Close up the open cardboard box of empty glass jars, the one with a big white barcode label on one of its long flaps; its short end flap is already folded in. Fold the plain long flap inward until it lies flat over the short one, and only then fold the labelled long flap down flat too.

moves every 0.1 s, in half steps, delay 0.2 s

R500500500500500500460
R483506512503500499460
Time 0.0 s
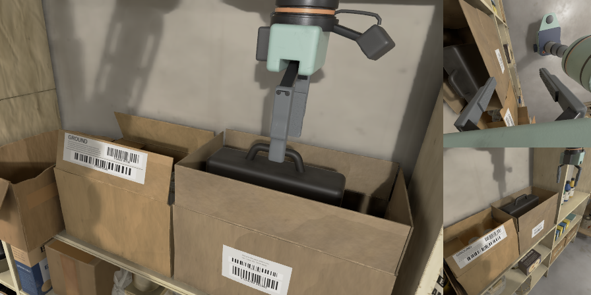C523 R522535344500600500459500409080e456451281

R458516534506500496460
R430528563513500495500
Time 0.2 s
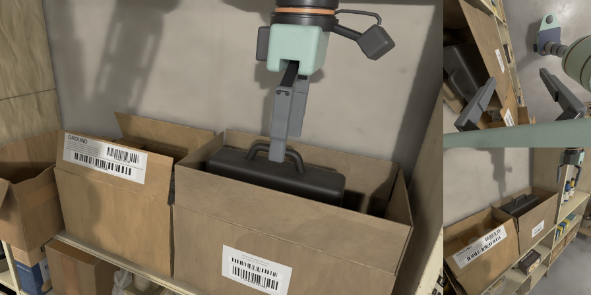C523 R522535344500600500459500409080e456451281

R408536586519500491500
R399540601525500489460
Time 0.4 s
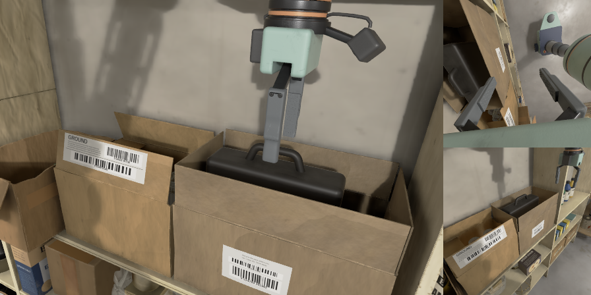C523 R520537346501600501459502409078e455451281

R399540610527500488460
R402540618530500487469
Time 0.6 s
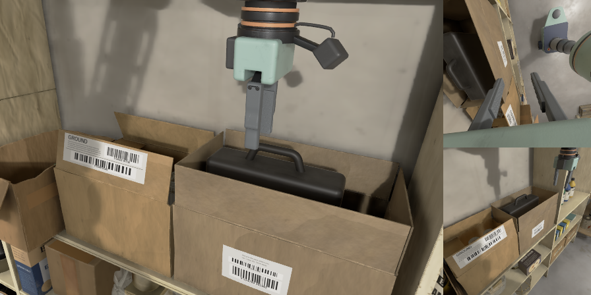C523 R513539352503600506459507409033e453450281

R406540624533500486500
R410538631533500484500
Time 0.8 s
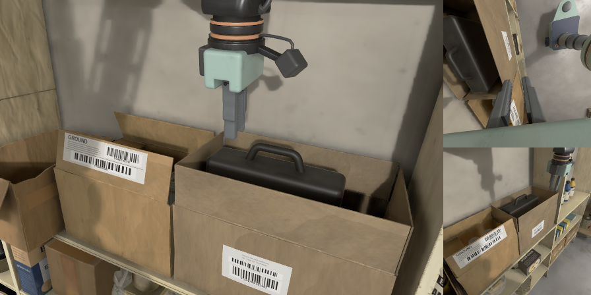C523 R505543360506599513459514410005e450449282

R414538632533500484500
R419536635533500484500
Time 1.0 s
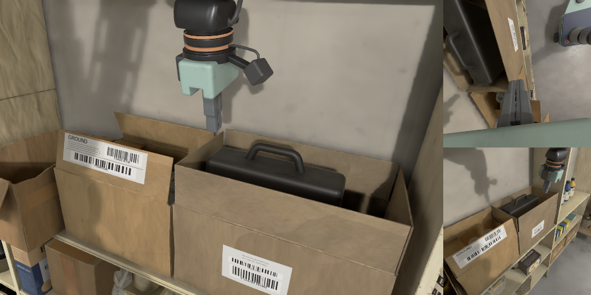C523 R498546370510597521460523411000e447449283

R424536639533500486500
R429536641529500489500
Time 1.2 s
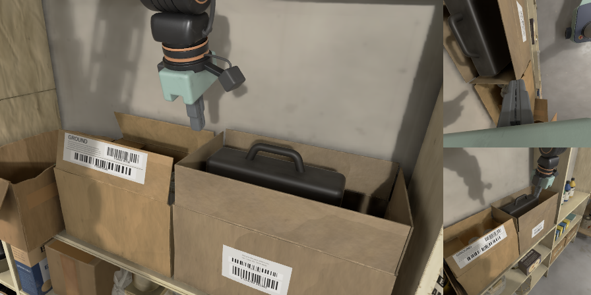C523 R492548380514595529461532414000e445449286

R433534643525498489500
R435534644519498493500
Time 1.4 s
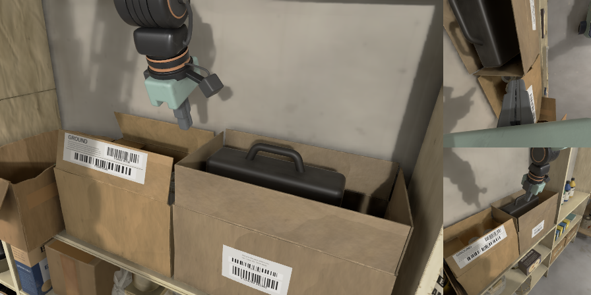C523 R486551390517592536462540417000e444451290

R439536644
R444534644
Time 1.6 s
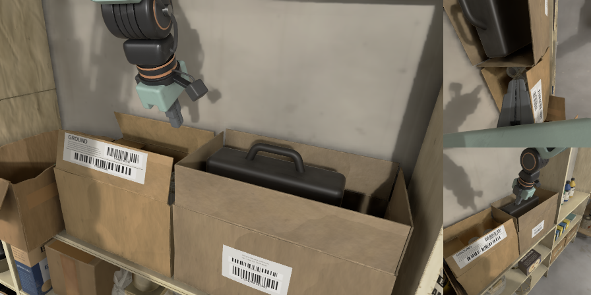C523 R481554400519589542464546419000e443453296

R447536645
R454534646
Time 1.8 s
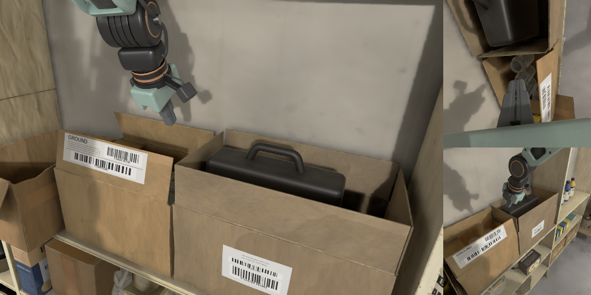C523 R477556411520587545464549420000e441457303

R455534647
R459534648
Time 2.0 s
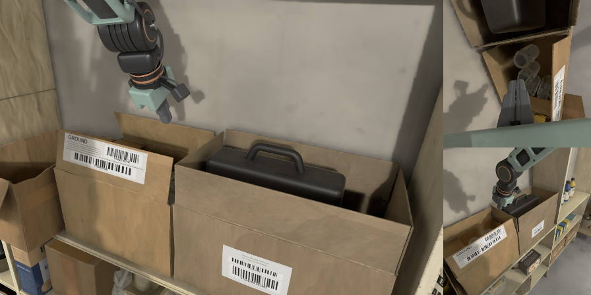C523 R473559422520587545464549421000e440462311

R465534649
R471532647
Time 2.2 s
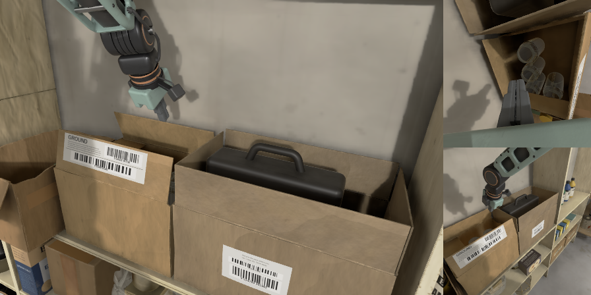C523 R470561433520587545465549421000e439468320

R475530642
R480526631
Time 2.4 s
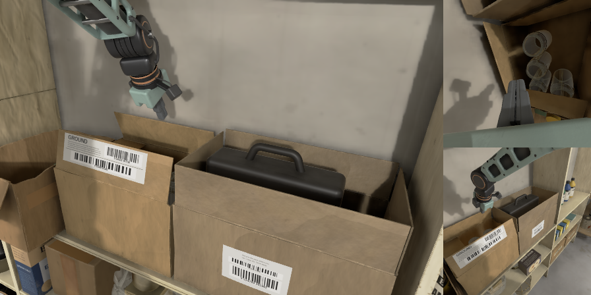C523 R467564444520587545465549420000e438476328

R486524614
R492518586
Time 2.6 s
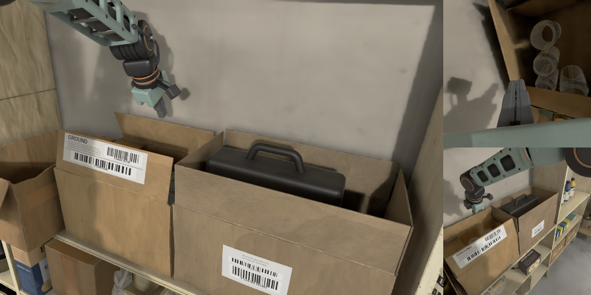C523 R465566455520587545465549420000e437487336

R496512553503500499500
hold
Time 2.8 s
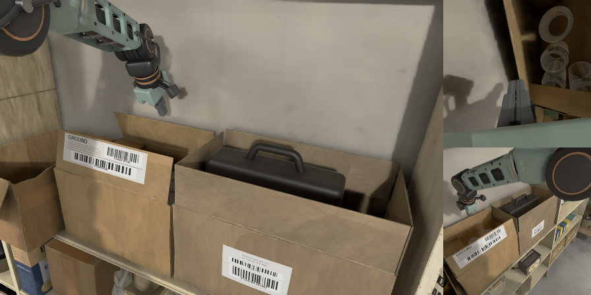C523 R464568463520587545465549420000e437499343

R499498508
hold
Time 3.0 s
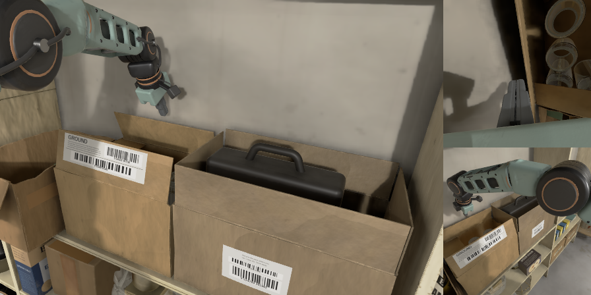C523 R464569468520587545465549420000e437509347

hold
hold
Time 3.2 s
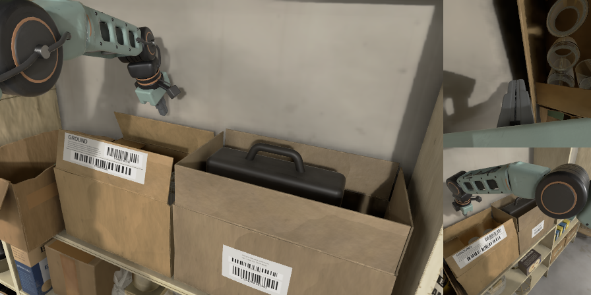C523 R463569468520587546465550421000e437510348

hold
hold
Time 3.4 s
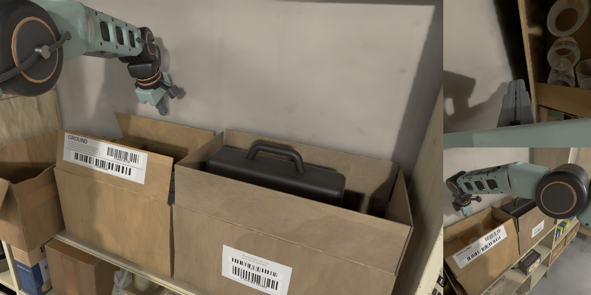C523 R463569468520587546465550421000e437510348

hold
R501498498
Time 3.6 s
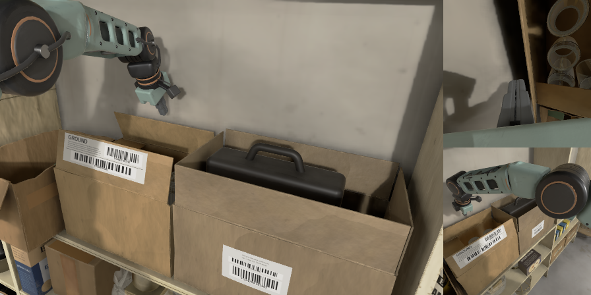C523 R463569468520587546465550421000e437510348

hold
hold
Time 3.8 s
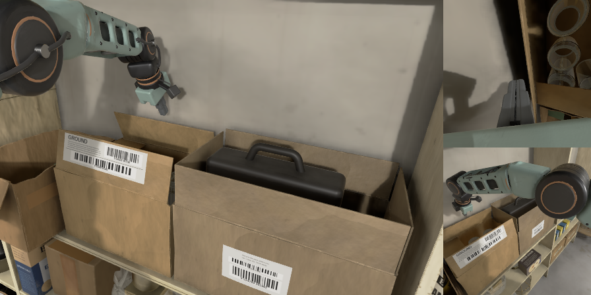C523 R463569468520587546465550421000e437510348

hold
hold
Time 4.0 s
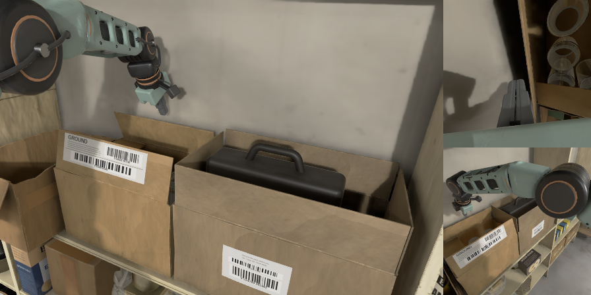C523 R463569468520587546465550421000e437510347

R501516507
R502534514
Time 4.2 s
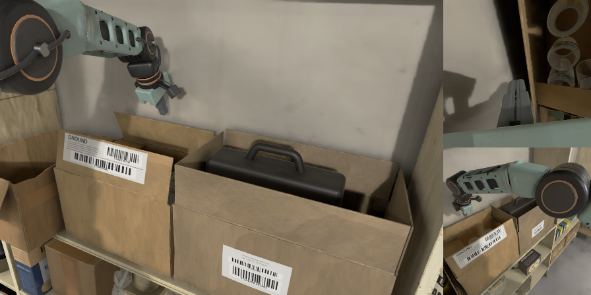C523 R463569468520587546465550421000e437510347

R502556514
R499568506
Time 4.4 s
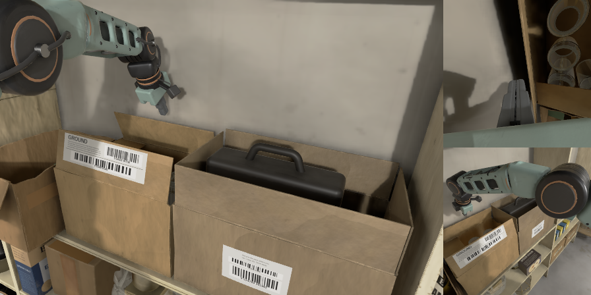C523 R463570468520587546465550421000e437510347

R491566485
R482560461497500501500
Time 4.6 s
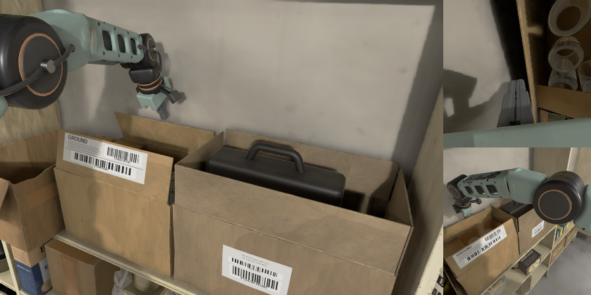C523 R464574470520587546465550421000e437515349

R475556445489500504500
R472556435483500508500
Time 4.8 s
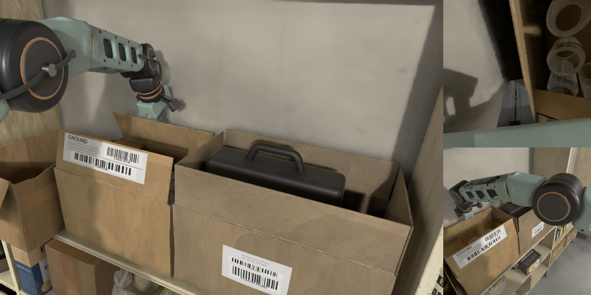C523 R463579469520587546465550421000e437516349

R473562437477500512500
R476564445475500511500
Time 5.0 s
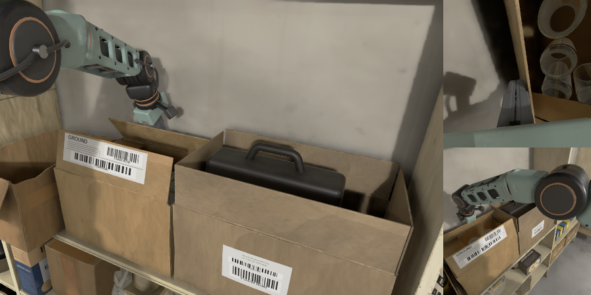C523 R461583465520588544464548420000e436511348

R483558459481500509500
R488550473486500507500
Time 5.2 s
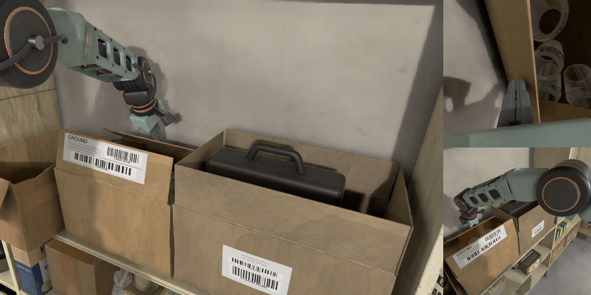C523 R459588460517591539463542417000e436508347

R492538483
R496528489495500502500
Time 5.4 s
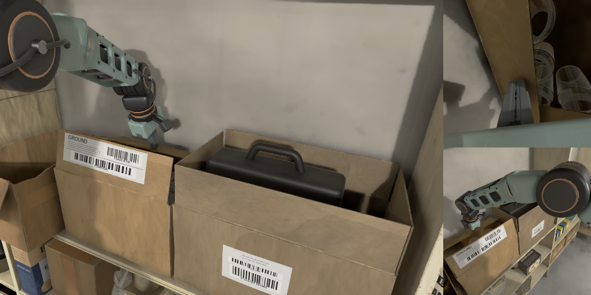C523 R458592457515593534462537415000e436509347

R498520495
R499514497
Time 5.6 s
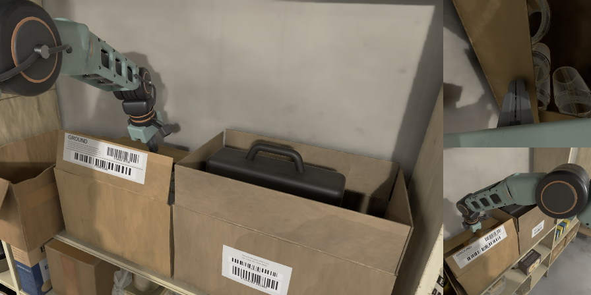C523 R457595456514594532462535414000e437510348

R500508500
R500504500
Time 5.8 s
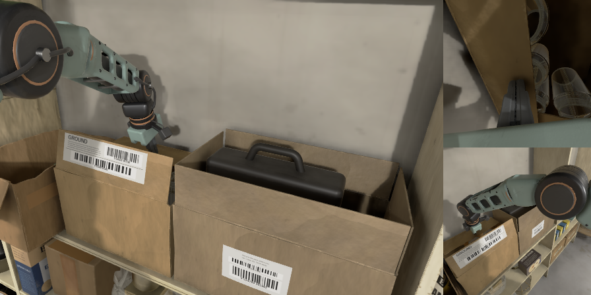C523 R457597456514594531462534414000e437511348

hold
hold
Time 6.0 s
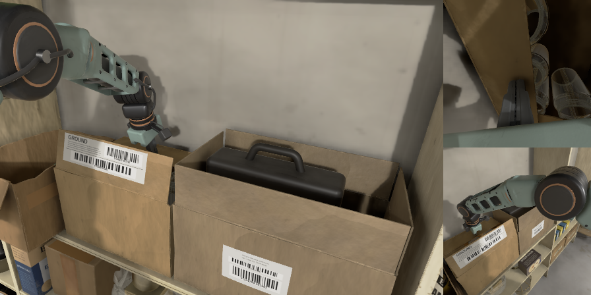C523 R457597456514594531462534414000e437512348

R499470497
R497434492
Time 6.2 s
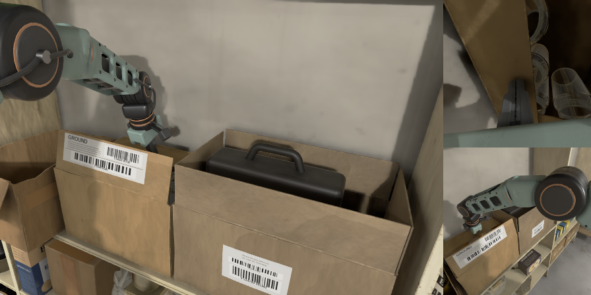C523 R457598456514594531462534414000e437512348

R491396481
R484372462
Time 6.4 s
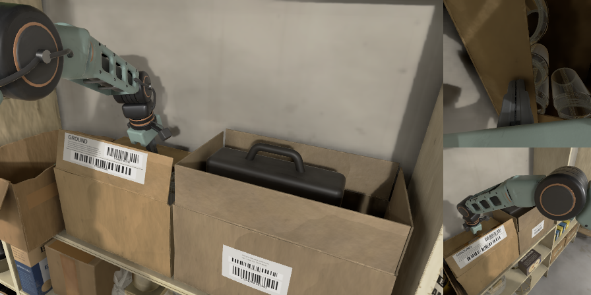C523 R457597456514594531462534414000e437512348

R473374439497500501500e493376442
R465386418
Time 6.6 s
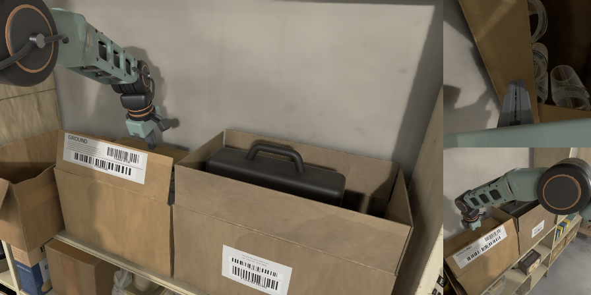C523 R457589454514594531462534414000e436507346

R455408396495500502500
R447428379
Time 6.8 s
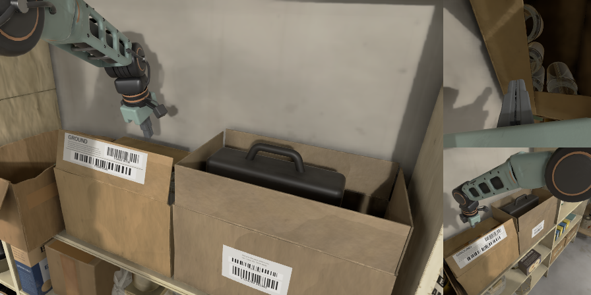C523 R455579450514594531462534414000e435498343

R441452368495500502500
R440470365
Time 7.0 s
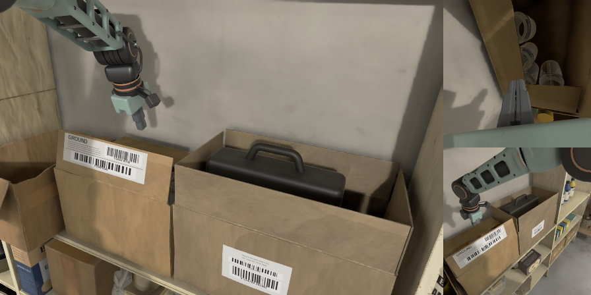C523 R452572443514594530462533414000e435488337

R446490377
R455508396
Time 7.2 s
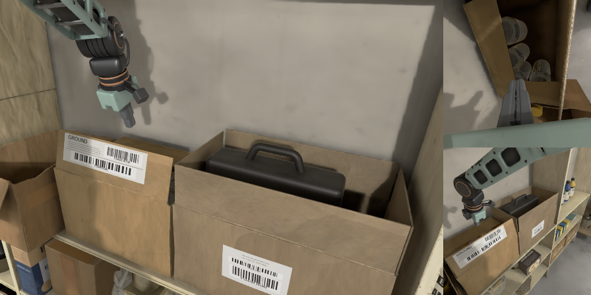C523 R447568433513595529462532414000e433478330

R465532423
R477554448
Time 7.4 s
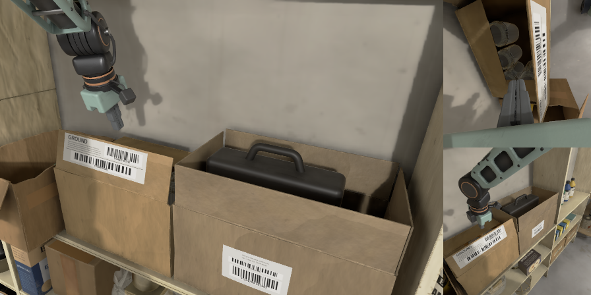C523 R443567424513595529461532413000e430470323

R491568476
R503572503
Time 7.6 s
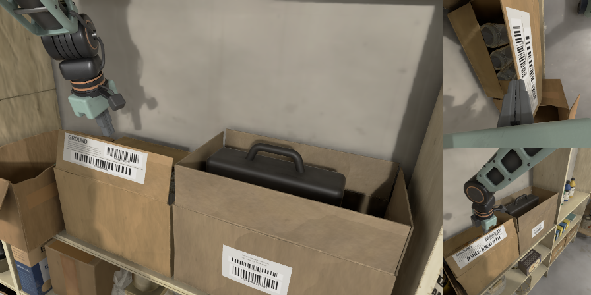C523 R440570418513595529461532413000e428466319

R515564531
R523556550499500502500
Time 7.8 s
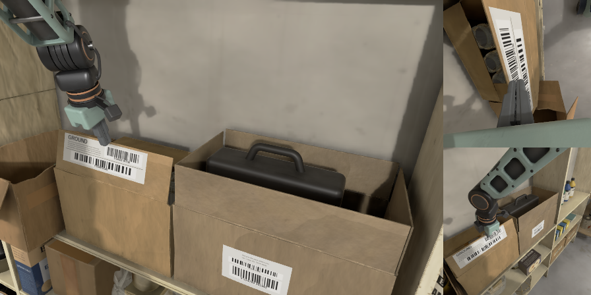C523 R439575416513595528461531413000e427466319

R529552562497500503500
R530554564495500502500
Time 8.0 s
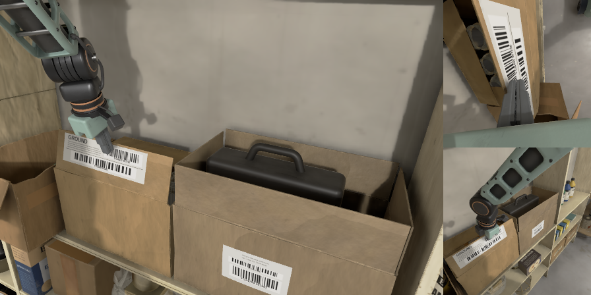C523 R440580418513595528461531413000e428469322

R526560558494500504500
R523564550494500504500
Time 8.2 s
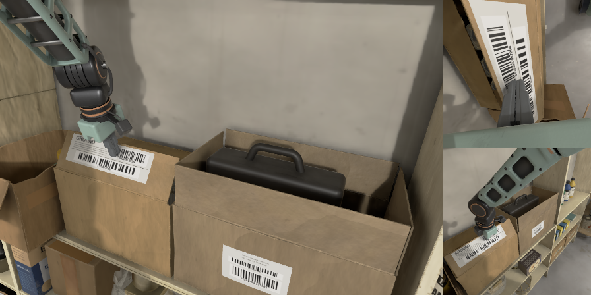C523 R443584423512595527461530413000e429473326

R518560537
R513552524497500501500
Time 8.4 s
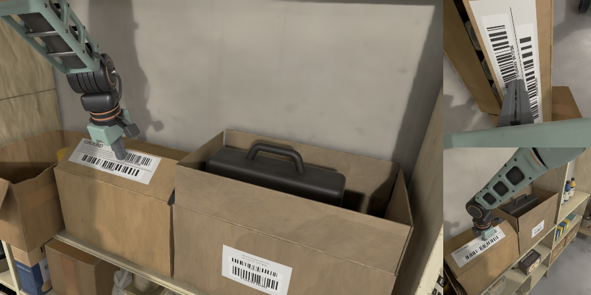C523 R444588428512596526461528412000e431479331

R507540514
R503528508
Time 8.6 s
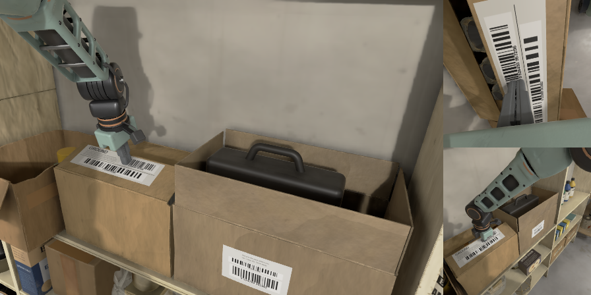C523 R446593430511596524461526412000e433484335

R501520503500500500500
R502514501
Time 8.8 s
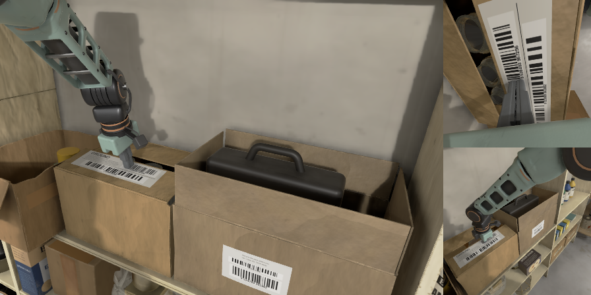C523 R446596431511597524461526412000e433487337

R500510500
R499502497
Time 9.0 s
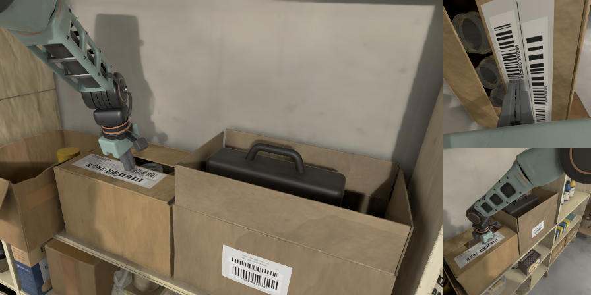C523 R446597432511597524461526412000e434488338

R498486495
R496468489
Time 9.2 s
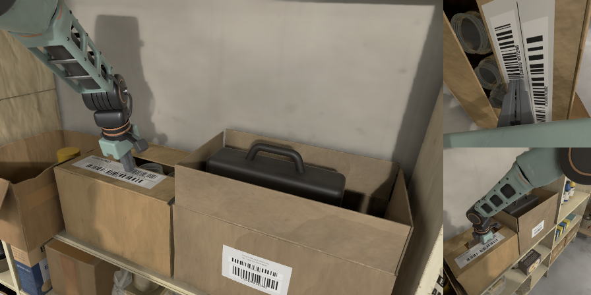C523 R447598432511596524461526412000e434489338

R494448484
R493436481
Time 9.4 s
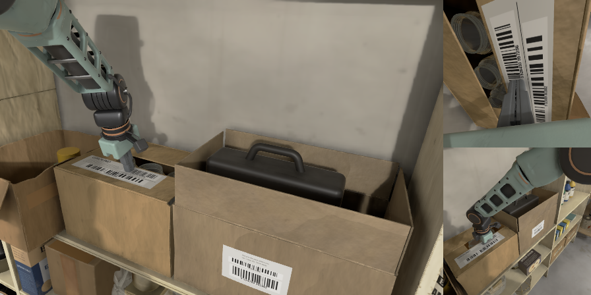C523 R446597432511597524461526412000e434489338

R493448486
hold
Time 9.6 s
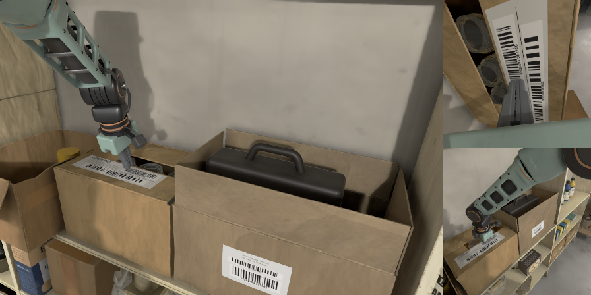C523 R446594430511597524461526412000e433486336

hold
hold
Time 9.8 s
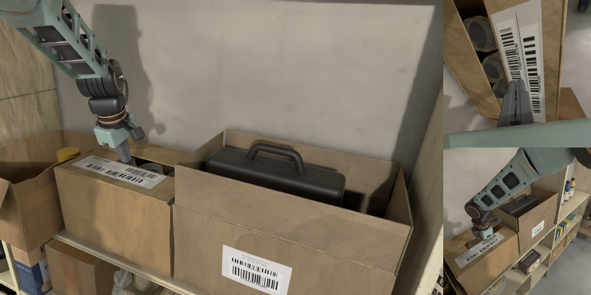C523 R445589429511596524461526412000e433483334

hold
hold
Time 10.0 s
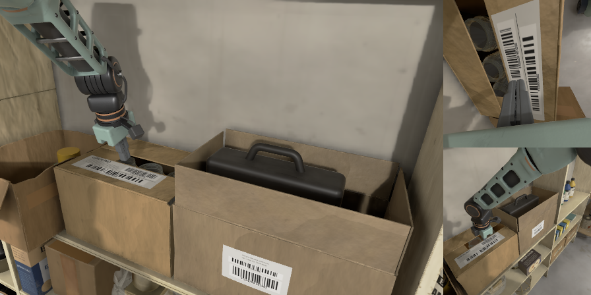C523 R445589429511597524461526412000e433482334

R492470479500500500540
R482444457500500500540
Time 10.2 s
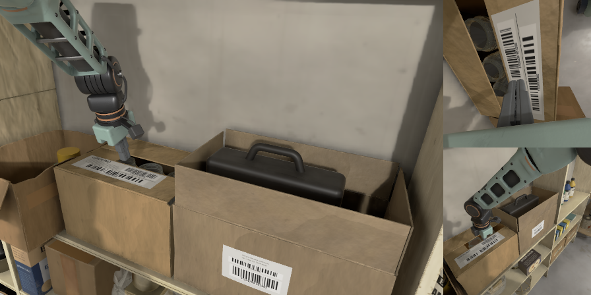C523 R445588429511597524461526412000e433482334

R469422429500500500540
R459416407500500500540
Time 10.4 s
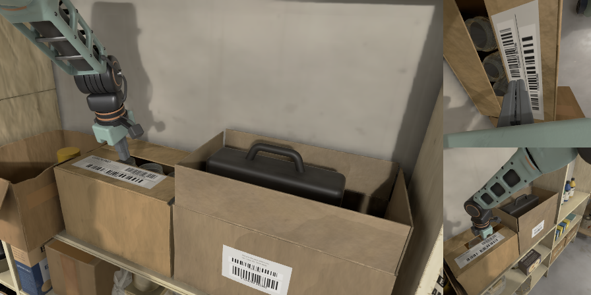C523 R445587428511597524461526412000e433482333

R453424395500500500540
R451436390498500499540
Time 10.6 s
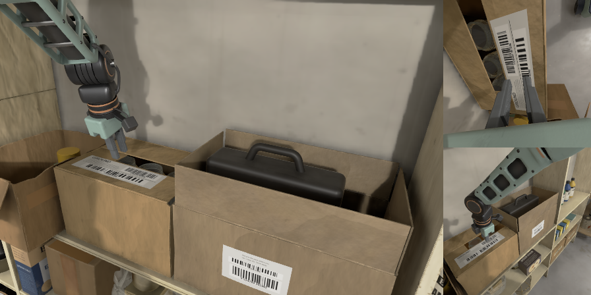C523 R443581423511596524461526412031e431476329

R455450396
R462464410
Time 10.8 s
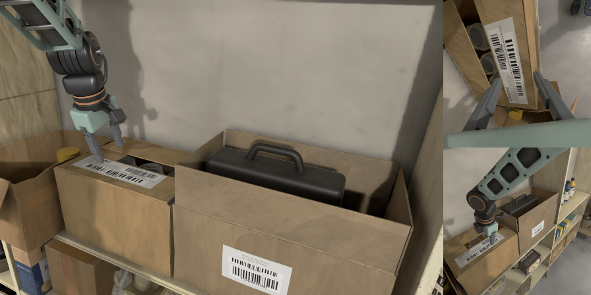C523 R439575416511596524461527412066e429469322

R474478440
R487490466499500502500
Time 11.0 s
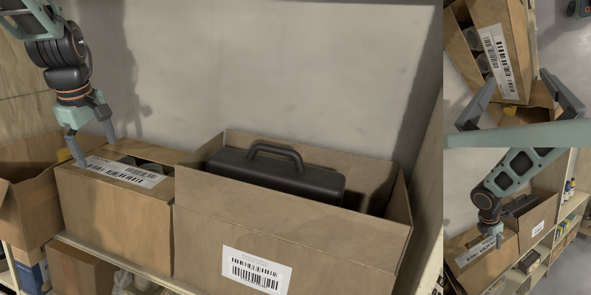C523 R435572407511596524461527412080e427463316

hold
hold
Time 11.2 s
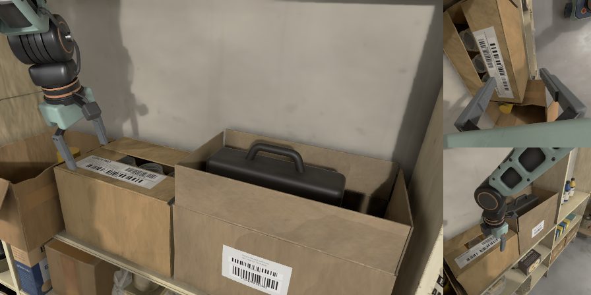C523 R433570403511596524461526412080e425459311

hold
R500498500
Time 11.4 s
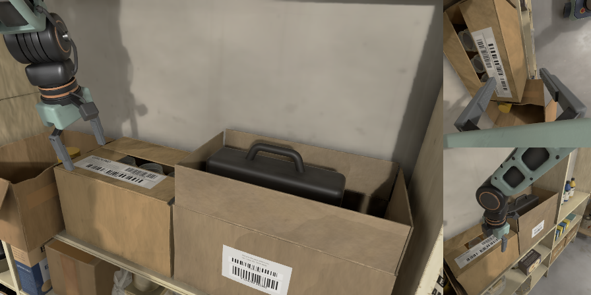C523 R433570402511597524461526412080e425458310

hold
hold
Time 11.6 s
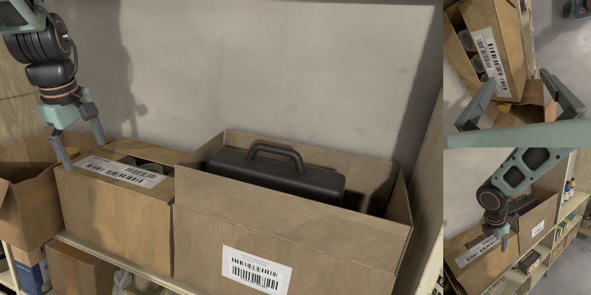C523 R433570402510597524461526412080e425458309

hold
R499500502
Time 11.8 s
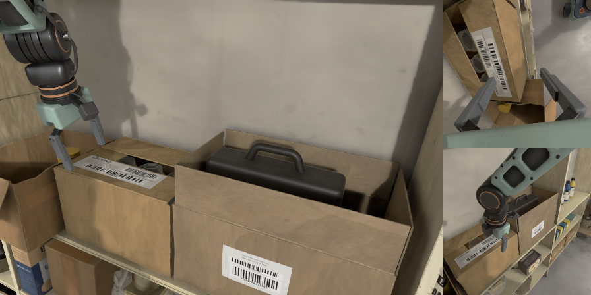C523 R433570402510597524461526412080e425458309

hold
hold
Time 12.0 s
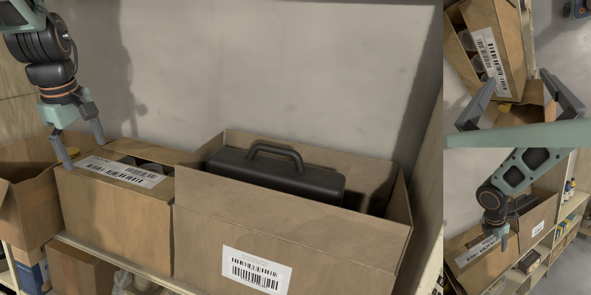C523 R433570402510597524461526412080e425458309

hold
hold
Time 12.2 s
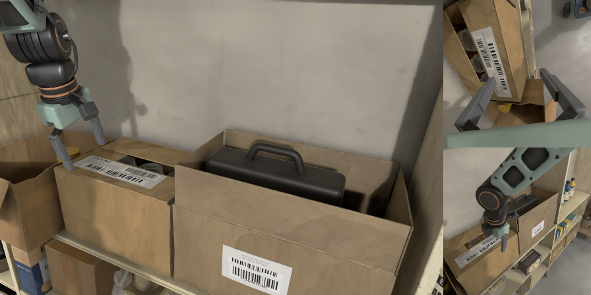C523 R433570402510597524461526412080e425458310

hold
hold
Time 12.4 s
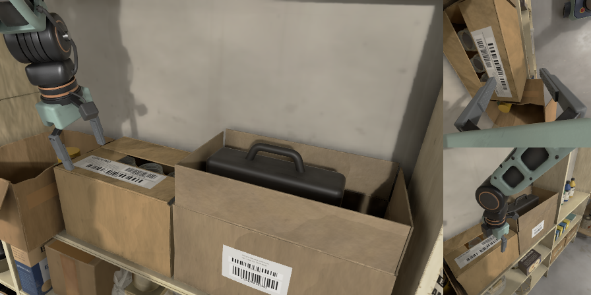C523 R433570402510597524461526412080e425458310

hold
hold
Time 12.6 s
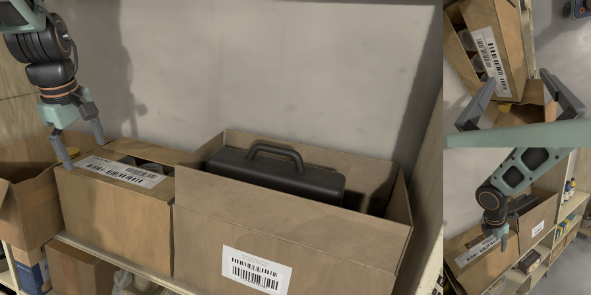C523 R433570402510597524461526412080e425458310

hold
hold
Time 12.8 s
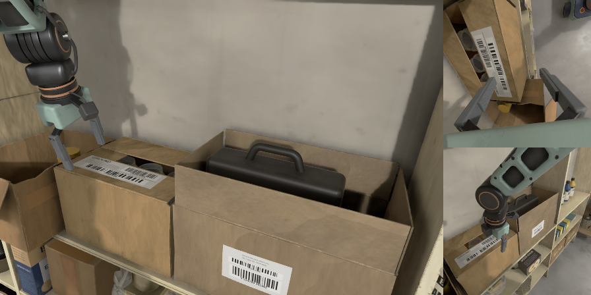C523 R433570402510597524461526412080e425458310

hold
hold
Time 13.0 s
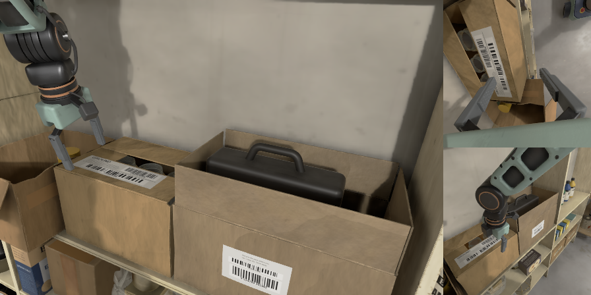C523 R433570402510597524461526412080e425458310

hold
hold
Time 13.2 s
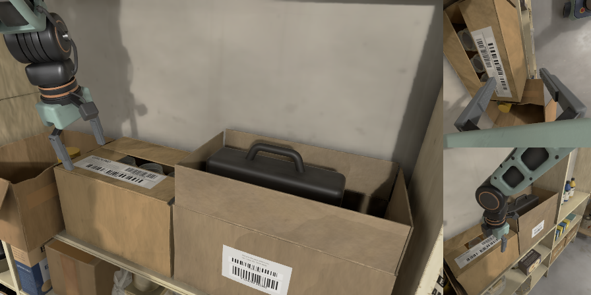C523 R433570402510597524461526412080e425458310

hold
hold
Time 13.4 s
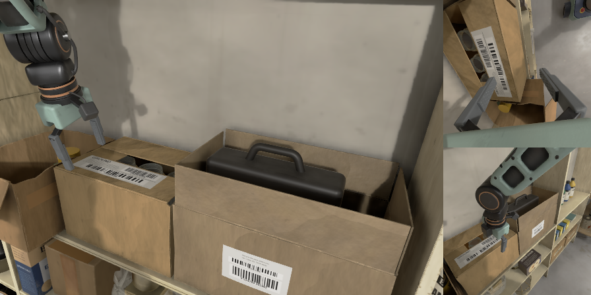C523 R433570402510597524461526412080e425458310

hold
hold
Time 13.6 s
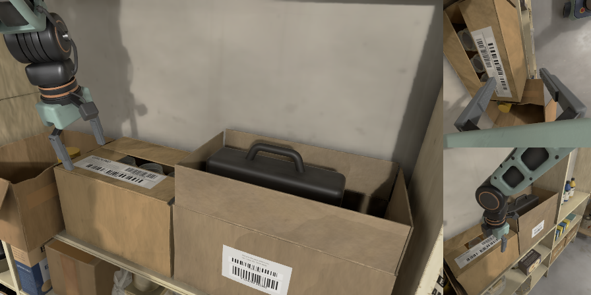C523 R433570402510597524461526412080e425458310

done
